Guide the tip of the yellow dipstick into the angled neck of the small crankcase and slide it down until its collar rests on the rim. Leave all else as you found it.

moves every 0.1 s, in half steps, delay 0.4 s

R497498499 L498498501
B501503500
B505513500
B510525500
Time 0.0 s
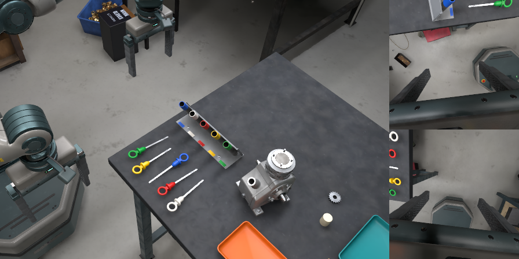C553 R436709352500600500427500431128e359652317 L479708467500600500427500431128e459657548

B515537500
B519546500
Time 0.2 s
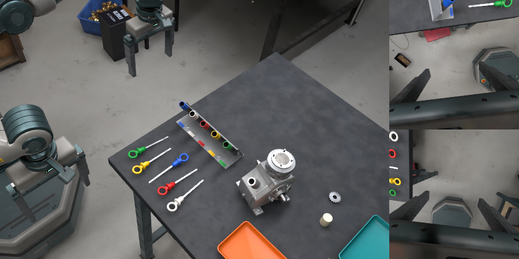C553 R436709352500600500427500431128e359652317 L479708467500600500427500431128e459658548

L499500503 B522553500
B524557500
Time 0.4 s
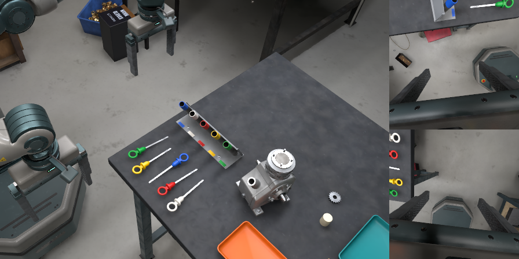C553 R440708353500600500427500431128e364652319 L484707469500600500427500431128e465658550

B524558500
B523555500
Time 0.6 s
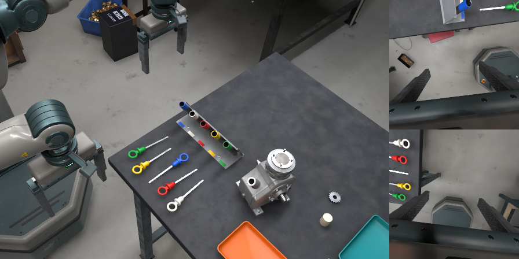C553 R448708356500600500427500431128e369652321 L491708471500600500428500431128e469658551

B520550500
R493496499 B517543500
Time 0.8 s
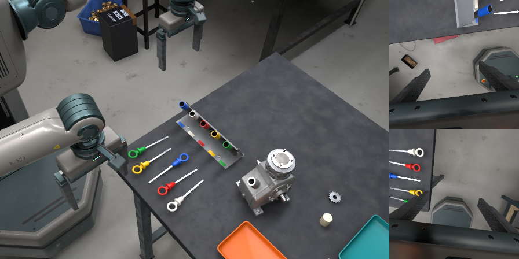C553 R464709362500600500427500431128e387652328 L507708478500600500427500431128e487658558

B514534500
B509522500
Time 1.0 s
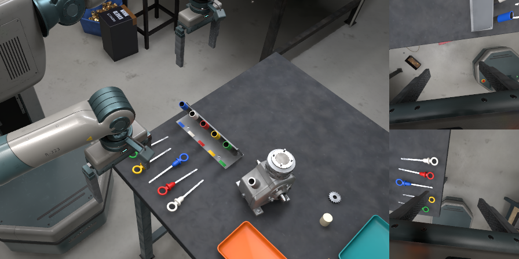C553 R473709366500600500427500431128e393652330 L517708481500600500427500431128e493658561

B504510500
hold
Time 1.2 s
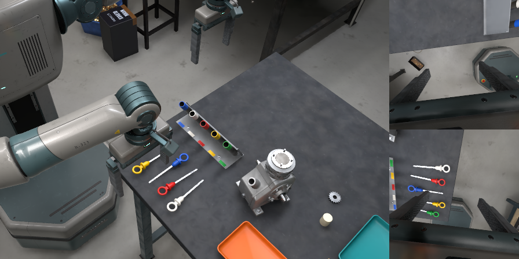C553 R484709370499600500427499431128e404652334 L527708485500600500427500431128e505657565

hold
hold
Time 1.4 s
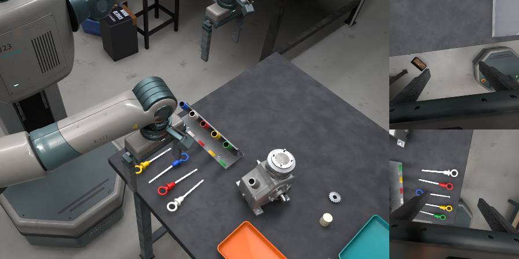C553 R491708373499600500427499431128e412652337 L534708488500600500427500431128e512657568

hold
hold
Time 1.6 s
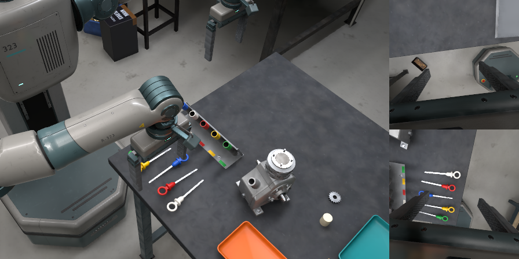C553 R491708373500600500427500431128e414652338 L535708488500600500427500431128e515657569

hold
hold
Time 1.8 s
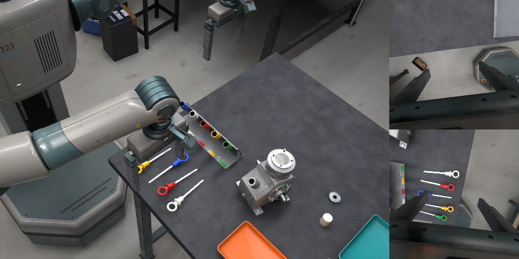C553 R491708373500600500427500431128e414652338 L534707488500600500427500431128e515657569

R490500503504508503479
R484504509507518505460
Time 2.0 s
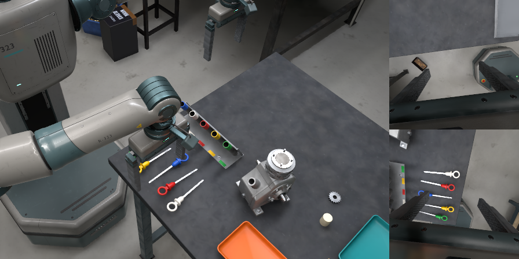C553 R492708373500600500427500431128e414652338 L535708488500600500427500431128e515657569

R477508513512530509460
R472510515515538510471
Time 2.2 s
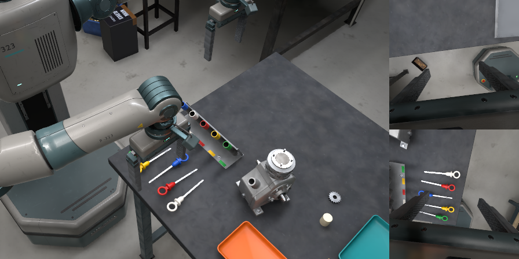C553 R491708373500600500427500431128e414652338 L535708488500600500427500431128e515657569

R468510517517542511500
R467510518520544512479
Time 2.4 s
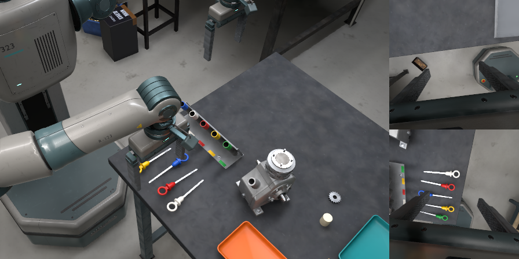C553 R491709373499600501426500433110e414652338 L535708488500600500427500431128e515657569

R468510520522544511500
R469512519521544509500
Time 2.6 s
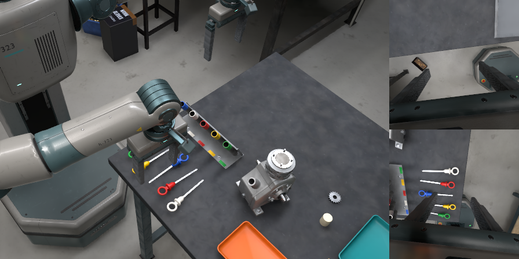C553 R489709375497600504420500440071e414653338 L535708488500600500427500431128e515657569

R469512519522544506500
R472512520522544506500
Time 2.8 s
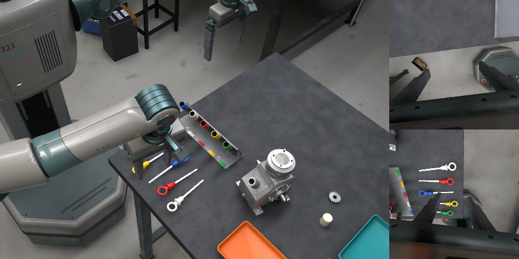C553 R486711376494599512412500453045e412656336 L535708488500600500427500431128e515657569

R472510520523546505500e460524469
R474510519523546504500
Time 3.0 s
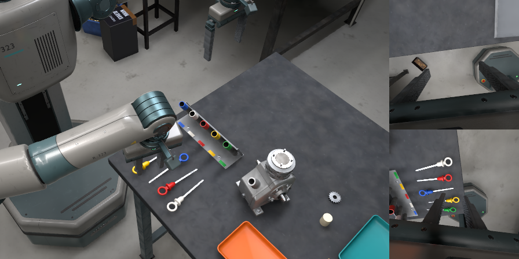C553 R484711378493598517408500462045e411657335 L535708488500600500427500431128e515657569

R474512519523546501500
R476512518523544501500
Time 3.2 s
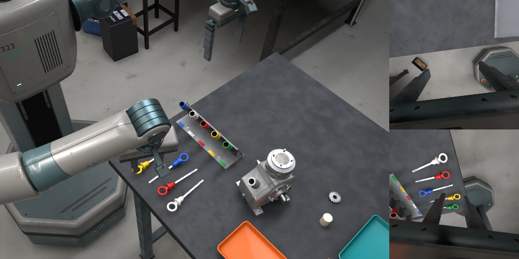C553 R482713379494597524404500474045e409659332 L535708488500600500427500431128e515658569

R477512517524544498500
R477512517523544496500
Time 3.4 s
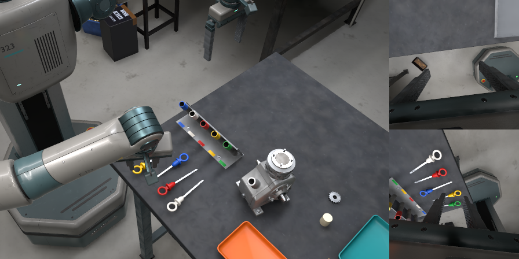C553 R480714381496595530401500487045e405661330 L535708488500600500427500431128e515658569

R477512517522544495500
R479514516522544495500
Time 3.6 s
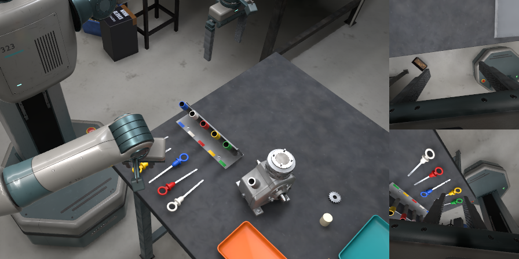C553 R478715383501592538400500503045e399665325 L535708488500600500427500431128e515658569

R481514515523544492500
R483514514523544492500
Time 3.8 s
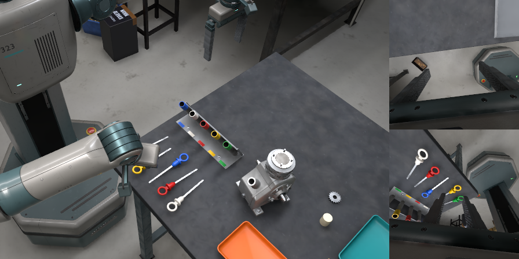C553 R477716384506590542401500513045e396666324 L535708488500600500427500431128e515658569

R484516513522544490500
R487518509521544488500
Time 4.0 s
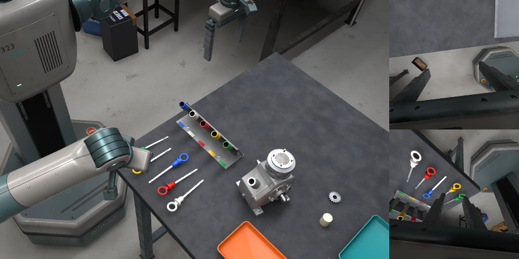C553 R475718385515587547404500529045e388670319 L535708488500600500427500431128e515658569

R489520509518544488500
R491520505517544486500
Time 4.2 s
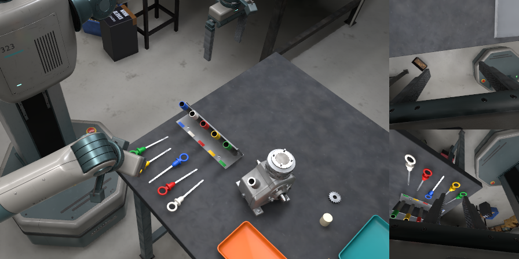C553 R473719387523583550409500541045e381674317 L535708488500600500427500431128e515658569

R493518504516538487500
R496514502512528489500
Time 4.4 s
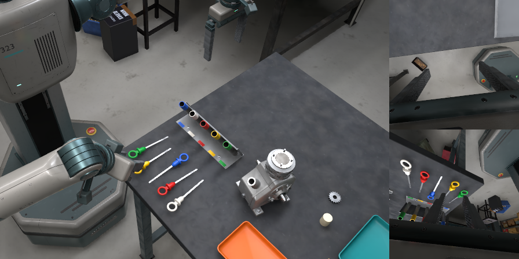C553 R473720387529581551413500549045e378675316 L535708488500600500427500431128e515658569

R498508501508518493500
hold
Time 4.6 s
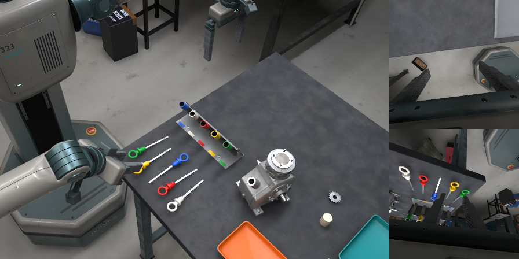C553 R472723388541576551422500563045e369679314 L535708488500600500427500431128e515658569

R498500501
hold
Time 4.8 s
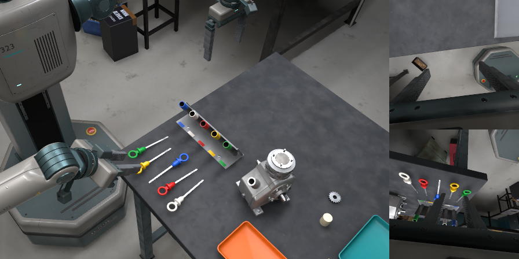C553 R472724388549572549429500570045e365682313 L535708488500600500427500431128e515658569

hold
hold
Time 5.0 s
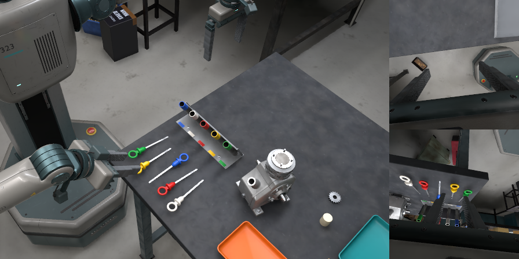C553 R472725388551571549431500572045e364682313 L535708488500600500427500431128e515658569

hold
hold
R497498499
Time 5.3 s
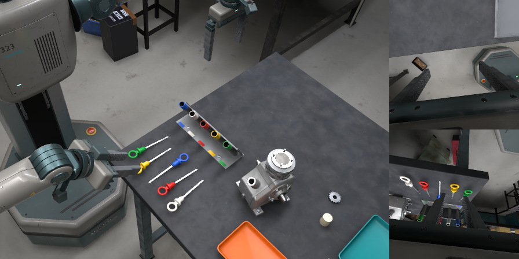C553 R472725388551571548431500573045e364683313 L535708488500600500427500431128e515658569

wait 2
R502514504e508504502
R509532509e516514505
R515548515e522528506
R517554518e524532507
R516548516e522530506
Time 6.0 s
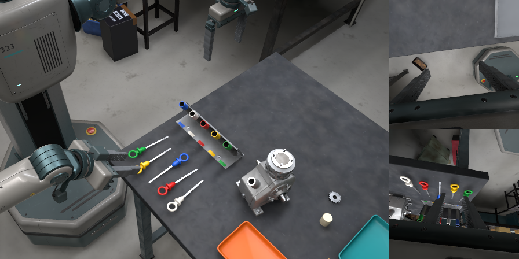C553 R472725388552571548432500573045e364683313 L535708488500600500427500431128e515658569

R511538512e520524507
R507524508e515516506
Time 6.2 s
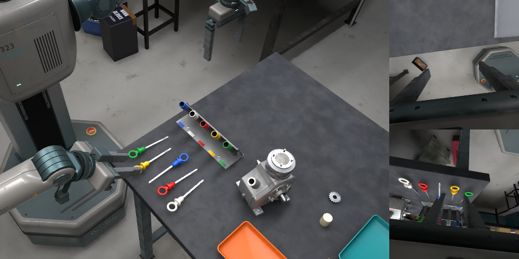C553 R473729389551571548431500573045e365684313 L535708488500600500427500431128e515658569

R503514505
hold
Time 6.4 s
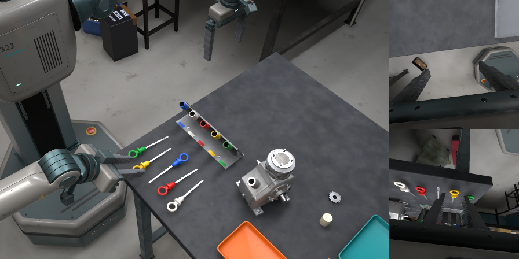C553 R475733390551571549431500573045e367686314 L535708488500600500427500431128e515658569

hold
hold
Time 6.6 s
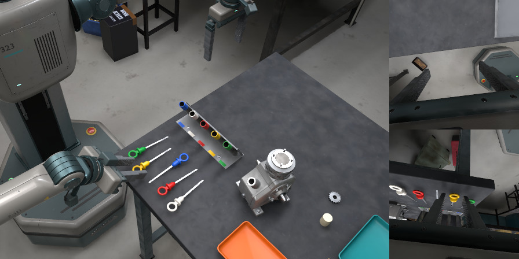C553 R476736391551571548431500573045e369688314 L535708488500600500427500431128e515658569

R498498501500500500460
R498498501500500500460
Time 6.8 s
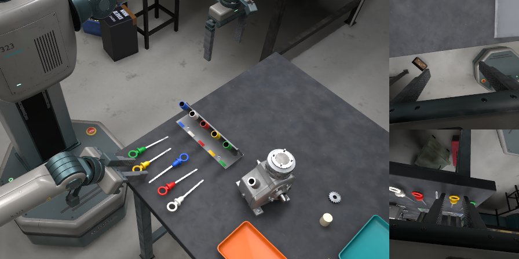C553 R476737392551571548431500573045e369689315 L535708488500600500427500431128e515658569

R498498501500500500460
R497498499500500500490
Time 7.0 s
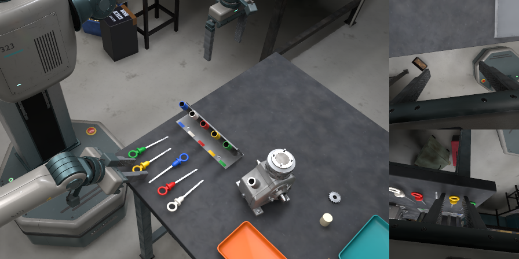C553 R476737392551571548431500573045e369689315 L535708488500600500427500431128e515658569

R497498499500500500490
R497498499500500500490
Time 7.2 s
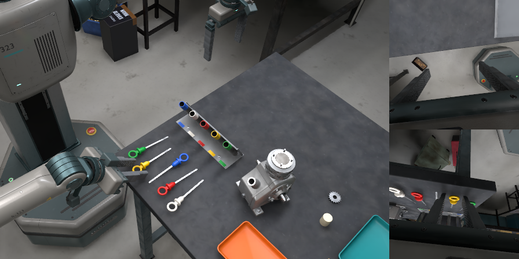C553 R476737392551571548431500573028e369689315 L535708488500600500427500431128e515658569

hold
hold
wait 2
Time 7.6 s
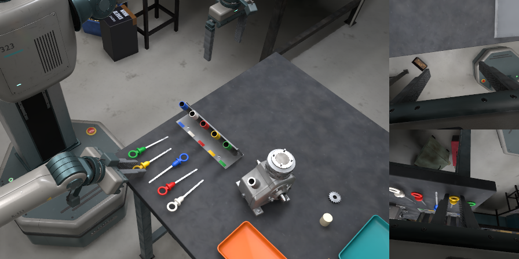C553 R476737392551571548431500573026e369689315 L535708488500600500427500431128e515658569

R502472499497500499500
R506446494492498502500
R520418487478496505500e549412505
R535406476466492509500e572382515
R552404469457490512500e593368529
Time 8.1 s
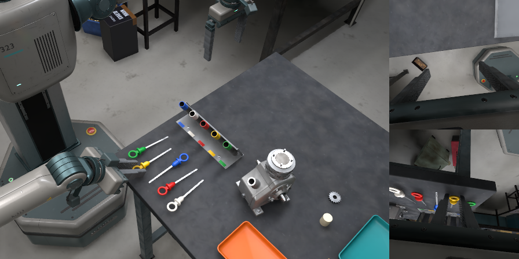C553 R476737392551571548431500573026e369689315 L535708488500600500427500431128e515658569

R563408461452490513500e597370540
R572414456451492511500
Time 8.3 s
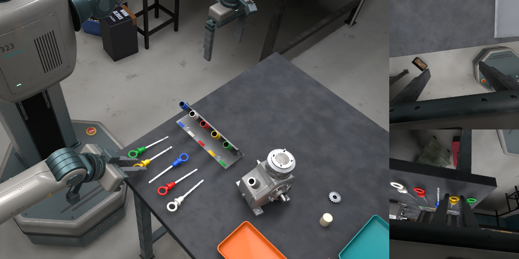C553 R477731391550573546431502572026e372683315 L535708488500600500427500431128e515658569

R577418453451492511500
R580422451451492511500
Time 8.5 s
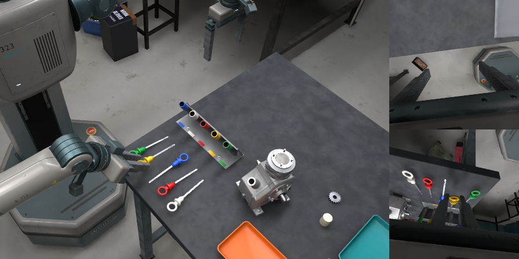C553 R482723388546580538429508569026e379672316 L535708488500600500427500431128e515658569

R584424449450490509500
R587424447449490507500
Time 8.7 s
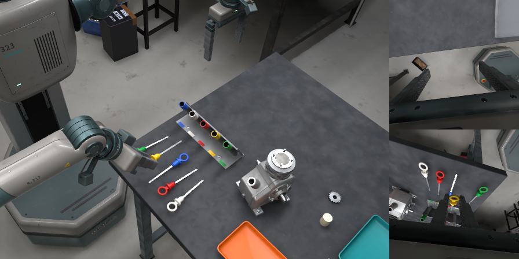C553 R486717386543585531427513567026e383667318 L535708488500600500427500431128e515658569

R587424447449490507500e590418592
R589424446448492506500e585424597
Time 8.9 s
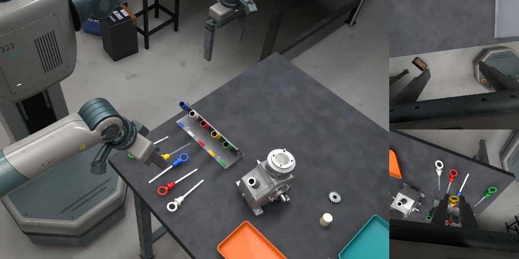C553 R493711382540590520424519563026e391657323 L535708488500600500427500431128e515657569

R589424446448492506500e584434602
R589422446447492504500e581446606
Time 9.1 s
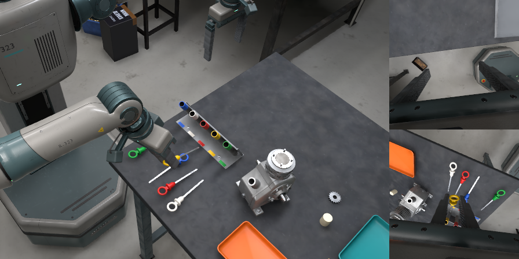C553 R502703377536593506421527555026e403646332 L535708488500600500427500431128e515657569

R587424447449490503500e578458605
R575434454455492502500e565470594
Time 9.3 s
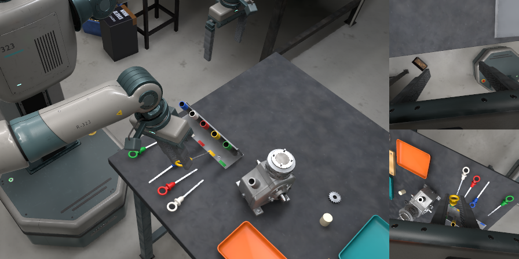C553 R507699373534594497419531551026e407643336 L535708488500600500427500431128e515657569

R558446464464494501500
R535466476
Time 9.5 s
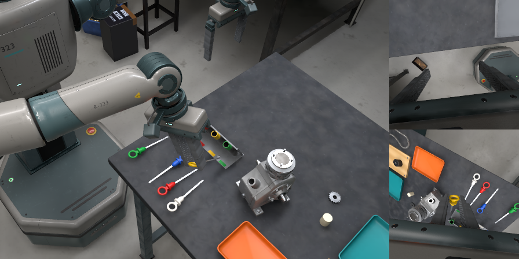C553 R515692369532593484418536544026e414637344 L535708488500600500427500431128e515657569

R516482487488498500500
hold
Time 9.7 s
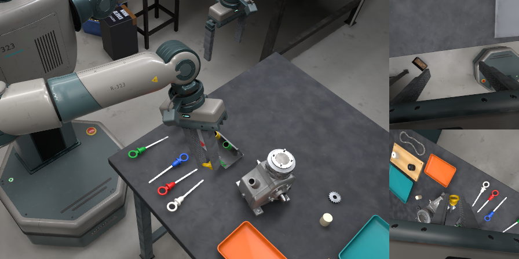C553 R522686365531591472416540536026e420633353 L535708488500600500427500431128e515657569

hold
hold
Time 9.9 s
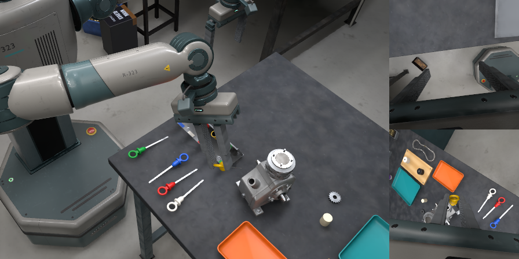C553 R528681362531588463415543530026e426630361 L535708488500600500427500431128e515657569

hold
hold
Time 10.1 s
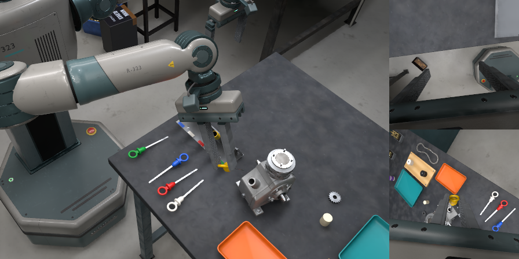C553 R529681361531587461415544529026e426630362 L535708488500600500427500431128e515657569

R502506499491500500500
R506512499485500501500
R510516501479498503500
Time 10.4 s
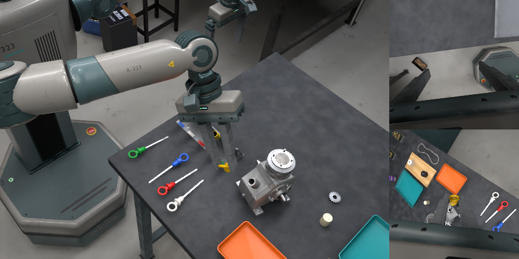C553 R529681361531587461415544529026e426630362 L535708488500600500427500431128e515657569

R512516500477498504500
R515522506483498502500
R516528509
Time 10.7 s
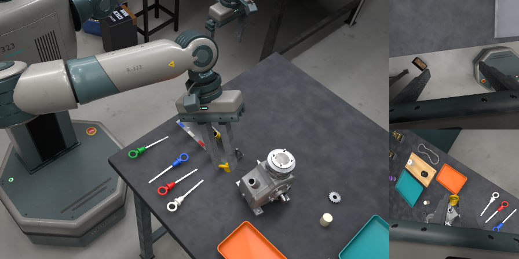C553 R529681361531586460415544528026e426630363 L535708488500600500427500431128e515657569

R520536512
R523540513
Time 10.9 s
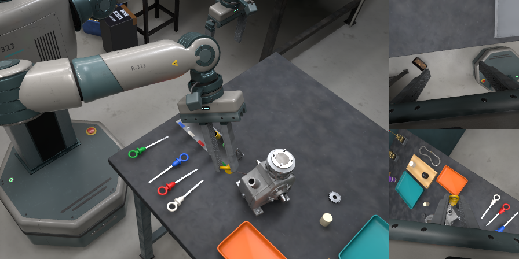C553 R530683361531584455414545526026e428630365 L535708488500600500427500431128e515657569

R527546515
R529550520
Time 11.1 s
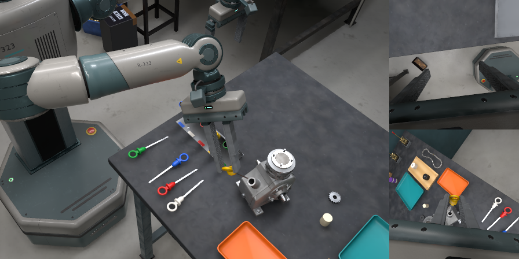C553 R531684361530582451414545522026e430631367 L535708488500600500427500431128e515657569

R532554521e536540537
R534556520
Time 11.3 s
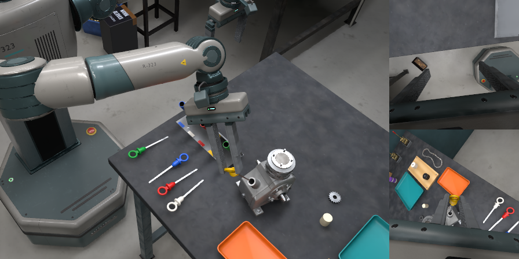C553 R534688362530581450414545522026e433634369 L535708488500600500427500431128e515657569

R534556520
R532556521
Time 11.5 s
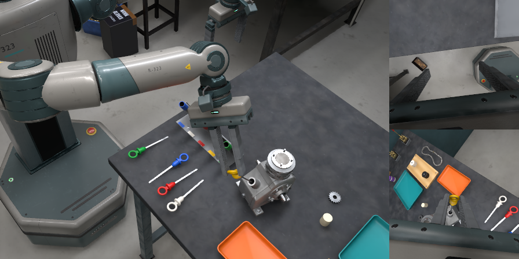C553 R536691363530581450414545522026e434636370 L535708488500600500427500431128e515657569

R528546517
R521536513
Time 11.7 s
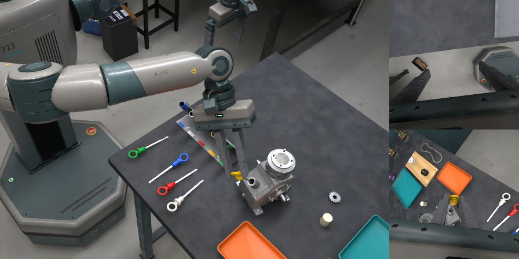C553 R539696365530581450414545522026e437639373 L535708488500600500427500431128e515657569

R515524510
R511520508
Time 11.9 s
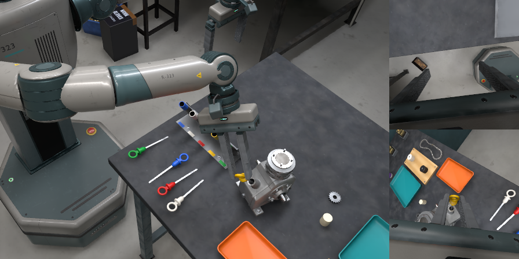C553 R542701367530581450413545522026e440642376 L535708488500600500427500431128e515657569

R508514507
R507514505
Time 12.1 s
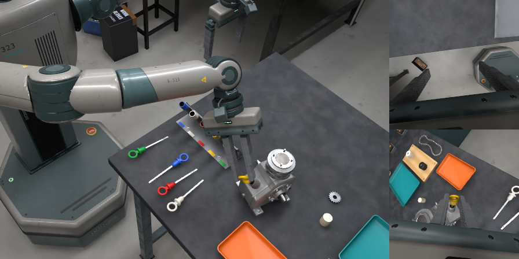C553 R545705368530581450413545522026e442646378 L535708488500600500427500431128e515657569

R507514505
R508516507
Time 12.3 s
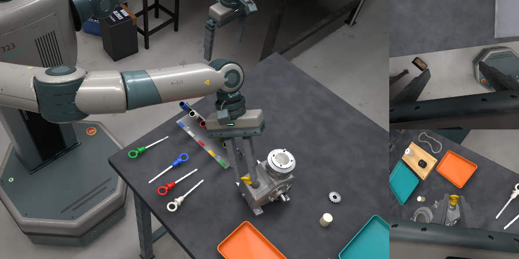C553 R546708369530581450414545522026e443648380 L535708488500600500427500431128e515657569

R507516505 L500500500
hold
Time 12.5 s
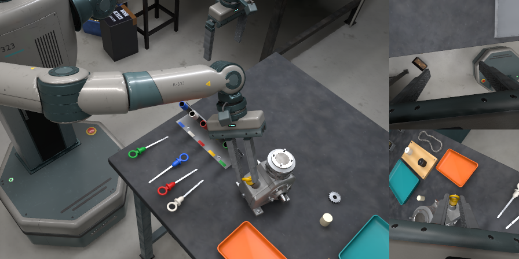C553 R547709370530581449414545522026e445650382 L535708488500600500427500431128e515657569

hold
hold
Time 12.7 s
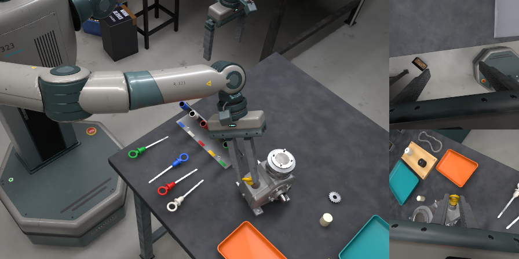C553 R547709370530581449414546522026e445650382 L535708488500600500427500431128e515657569

R497498499500500500500
hold
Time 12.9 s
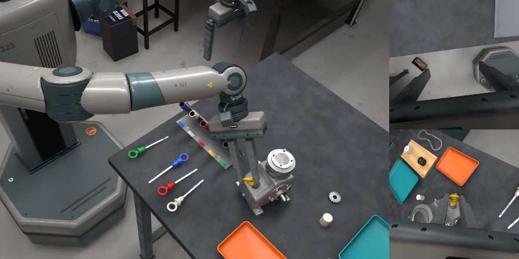C553 R548711370530581449414545522026e445652383 L535708488500600500427500431128e515657569

hold
hold
hold
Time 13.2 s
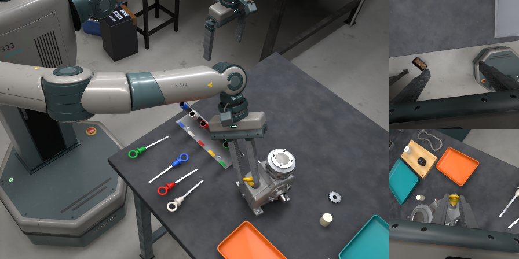C553 R548711370530581449414546522026e445652383 L535708488500600500427500431128e515657569

hold
hold
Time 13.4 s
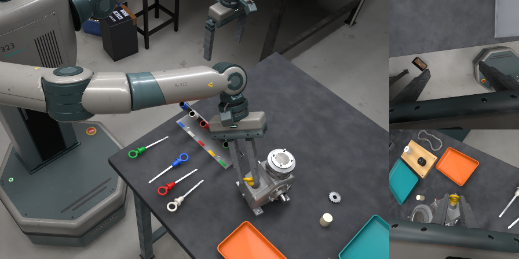C553 R548711370529581449414545522026e446652383 L535708488500600500427500431128e515657569

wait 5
R496498500500500500522
hold
hold
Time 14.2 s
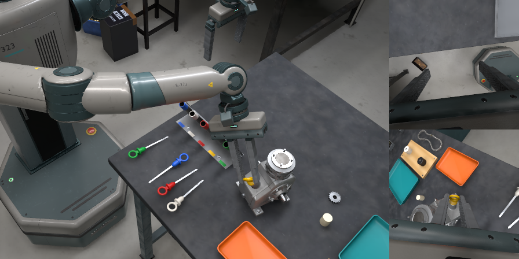C553 R548711370529581449414545522026e445652383 L535708488500600500427500431128e515657569

hold
R496494500
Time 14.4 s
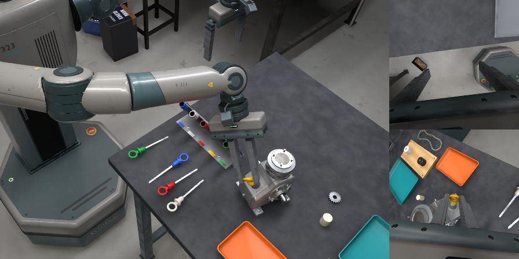C553 R548711370529581449414545522028e445652383 L535708488500600500427500431128e515657569

R489478504
R478454510
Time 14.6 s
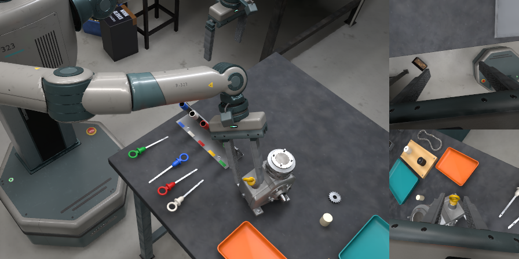C553 R548711370529581449414545522048e445652383 L535708488500600500427500431128e515657569

R461422517
R447398520
R447398520502500499500e467428482
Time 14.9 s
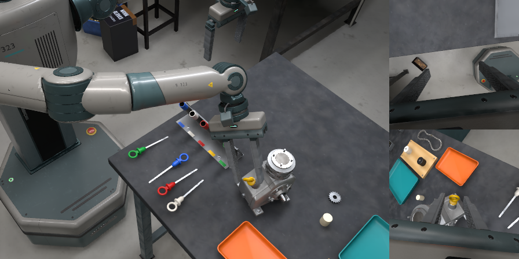C553 R548711370529581449414545522048e445651383 L535708488500600500427500431128e515657569

R454414516
R469444510
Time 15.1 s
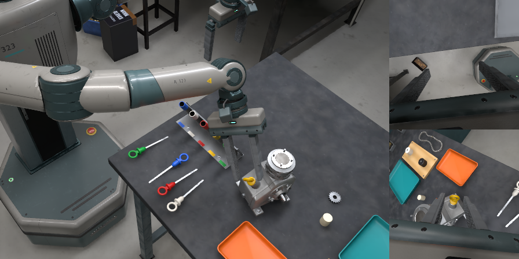C553 R546705372529581449414545522048e444647381 L535708488500600500427500431128e515657569

hold
hold
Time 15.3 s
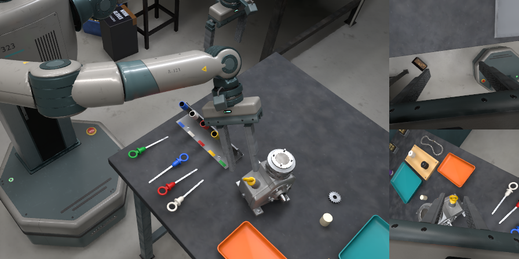C553 R541696373530581449414546522048e440640379 L535708488500600500427500431128e515657569

hold
hold
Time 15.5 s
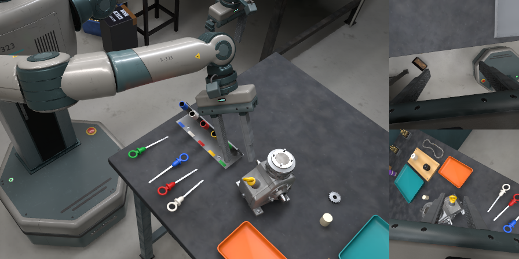C553 R539692374530581449414546522048e439638378 L535708488500600500427500431128e515657569

hold
hold
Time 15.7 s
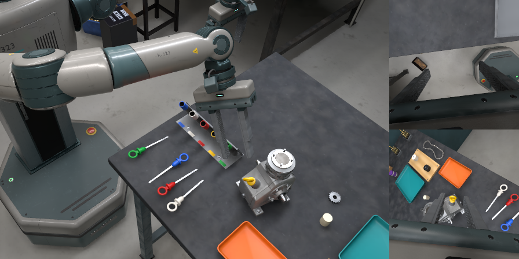C553 R538690375530581449414546522048e438635378 L535708488500600500427500431128e515657569

hold
R496496500
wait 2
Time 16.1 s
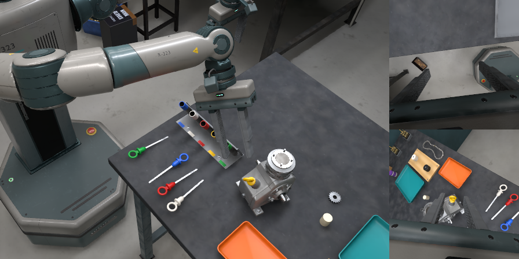C553 R538690375530581449414545522048e438635378 L535708488500600500427500431128e515657569

hold
hold
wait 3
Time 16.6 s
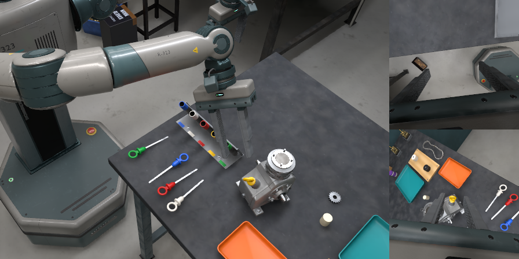C553 R538689375530581449414545522048e438635378 L535708488500600500427500431128e515657569

hold
hold
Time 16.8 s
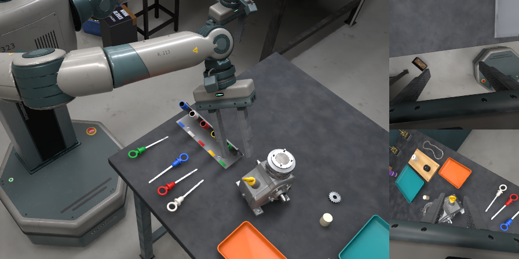C553 R538689375530581449414545522048e438635378 L535708488500600500427500431128e515657569

hold
hold
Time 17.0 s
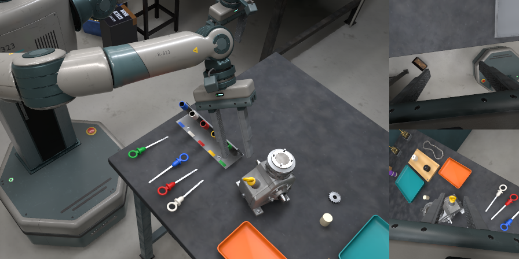C553 R538689375530581449414545522048e438635378 L535708488500600500427500431128e515657569

hold
hold
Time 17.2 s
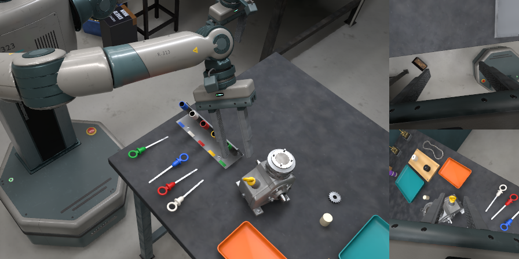C553 R538689375530581449414545522048e438635378 L535708488500600500427500431128e515657569

done
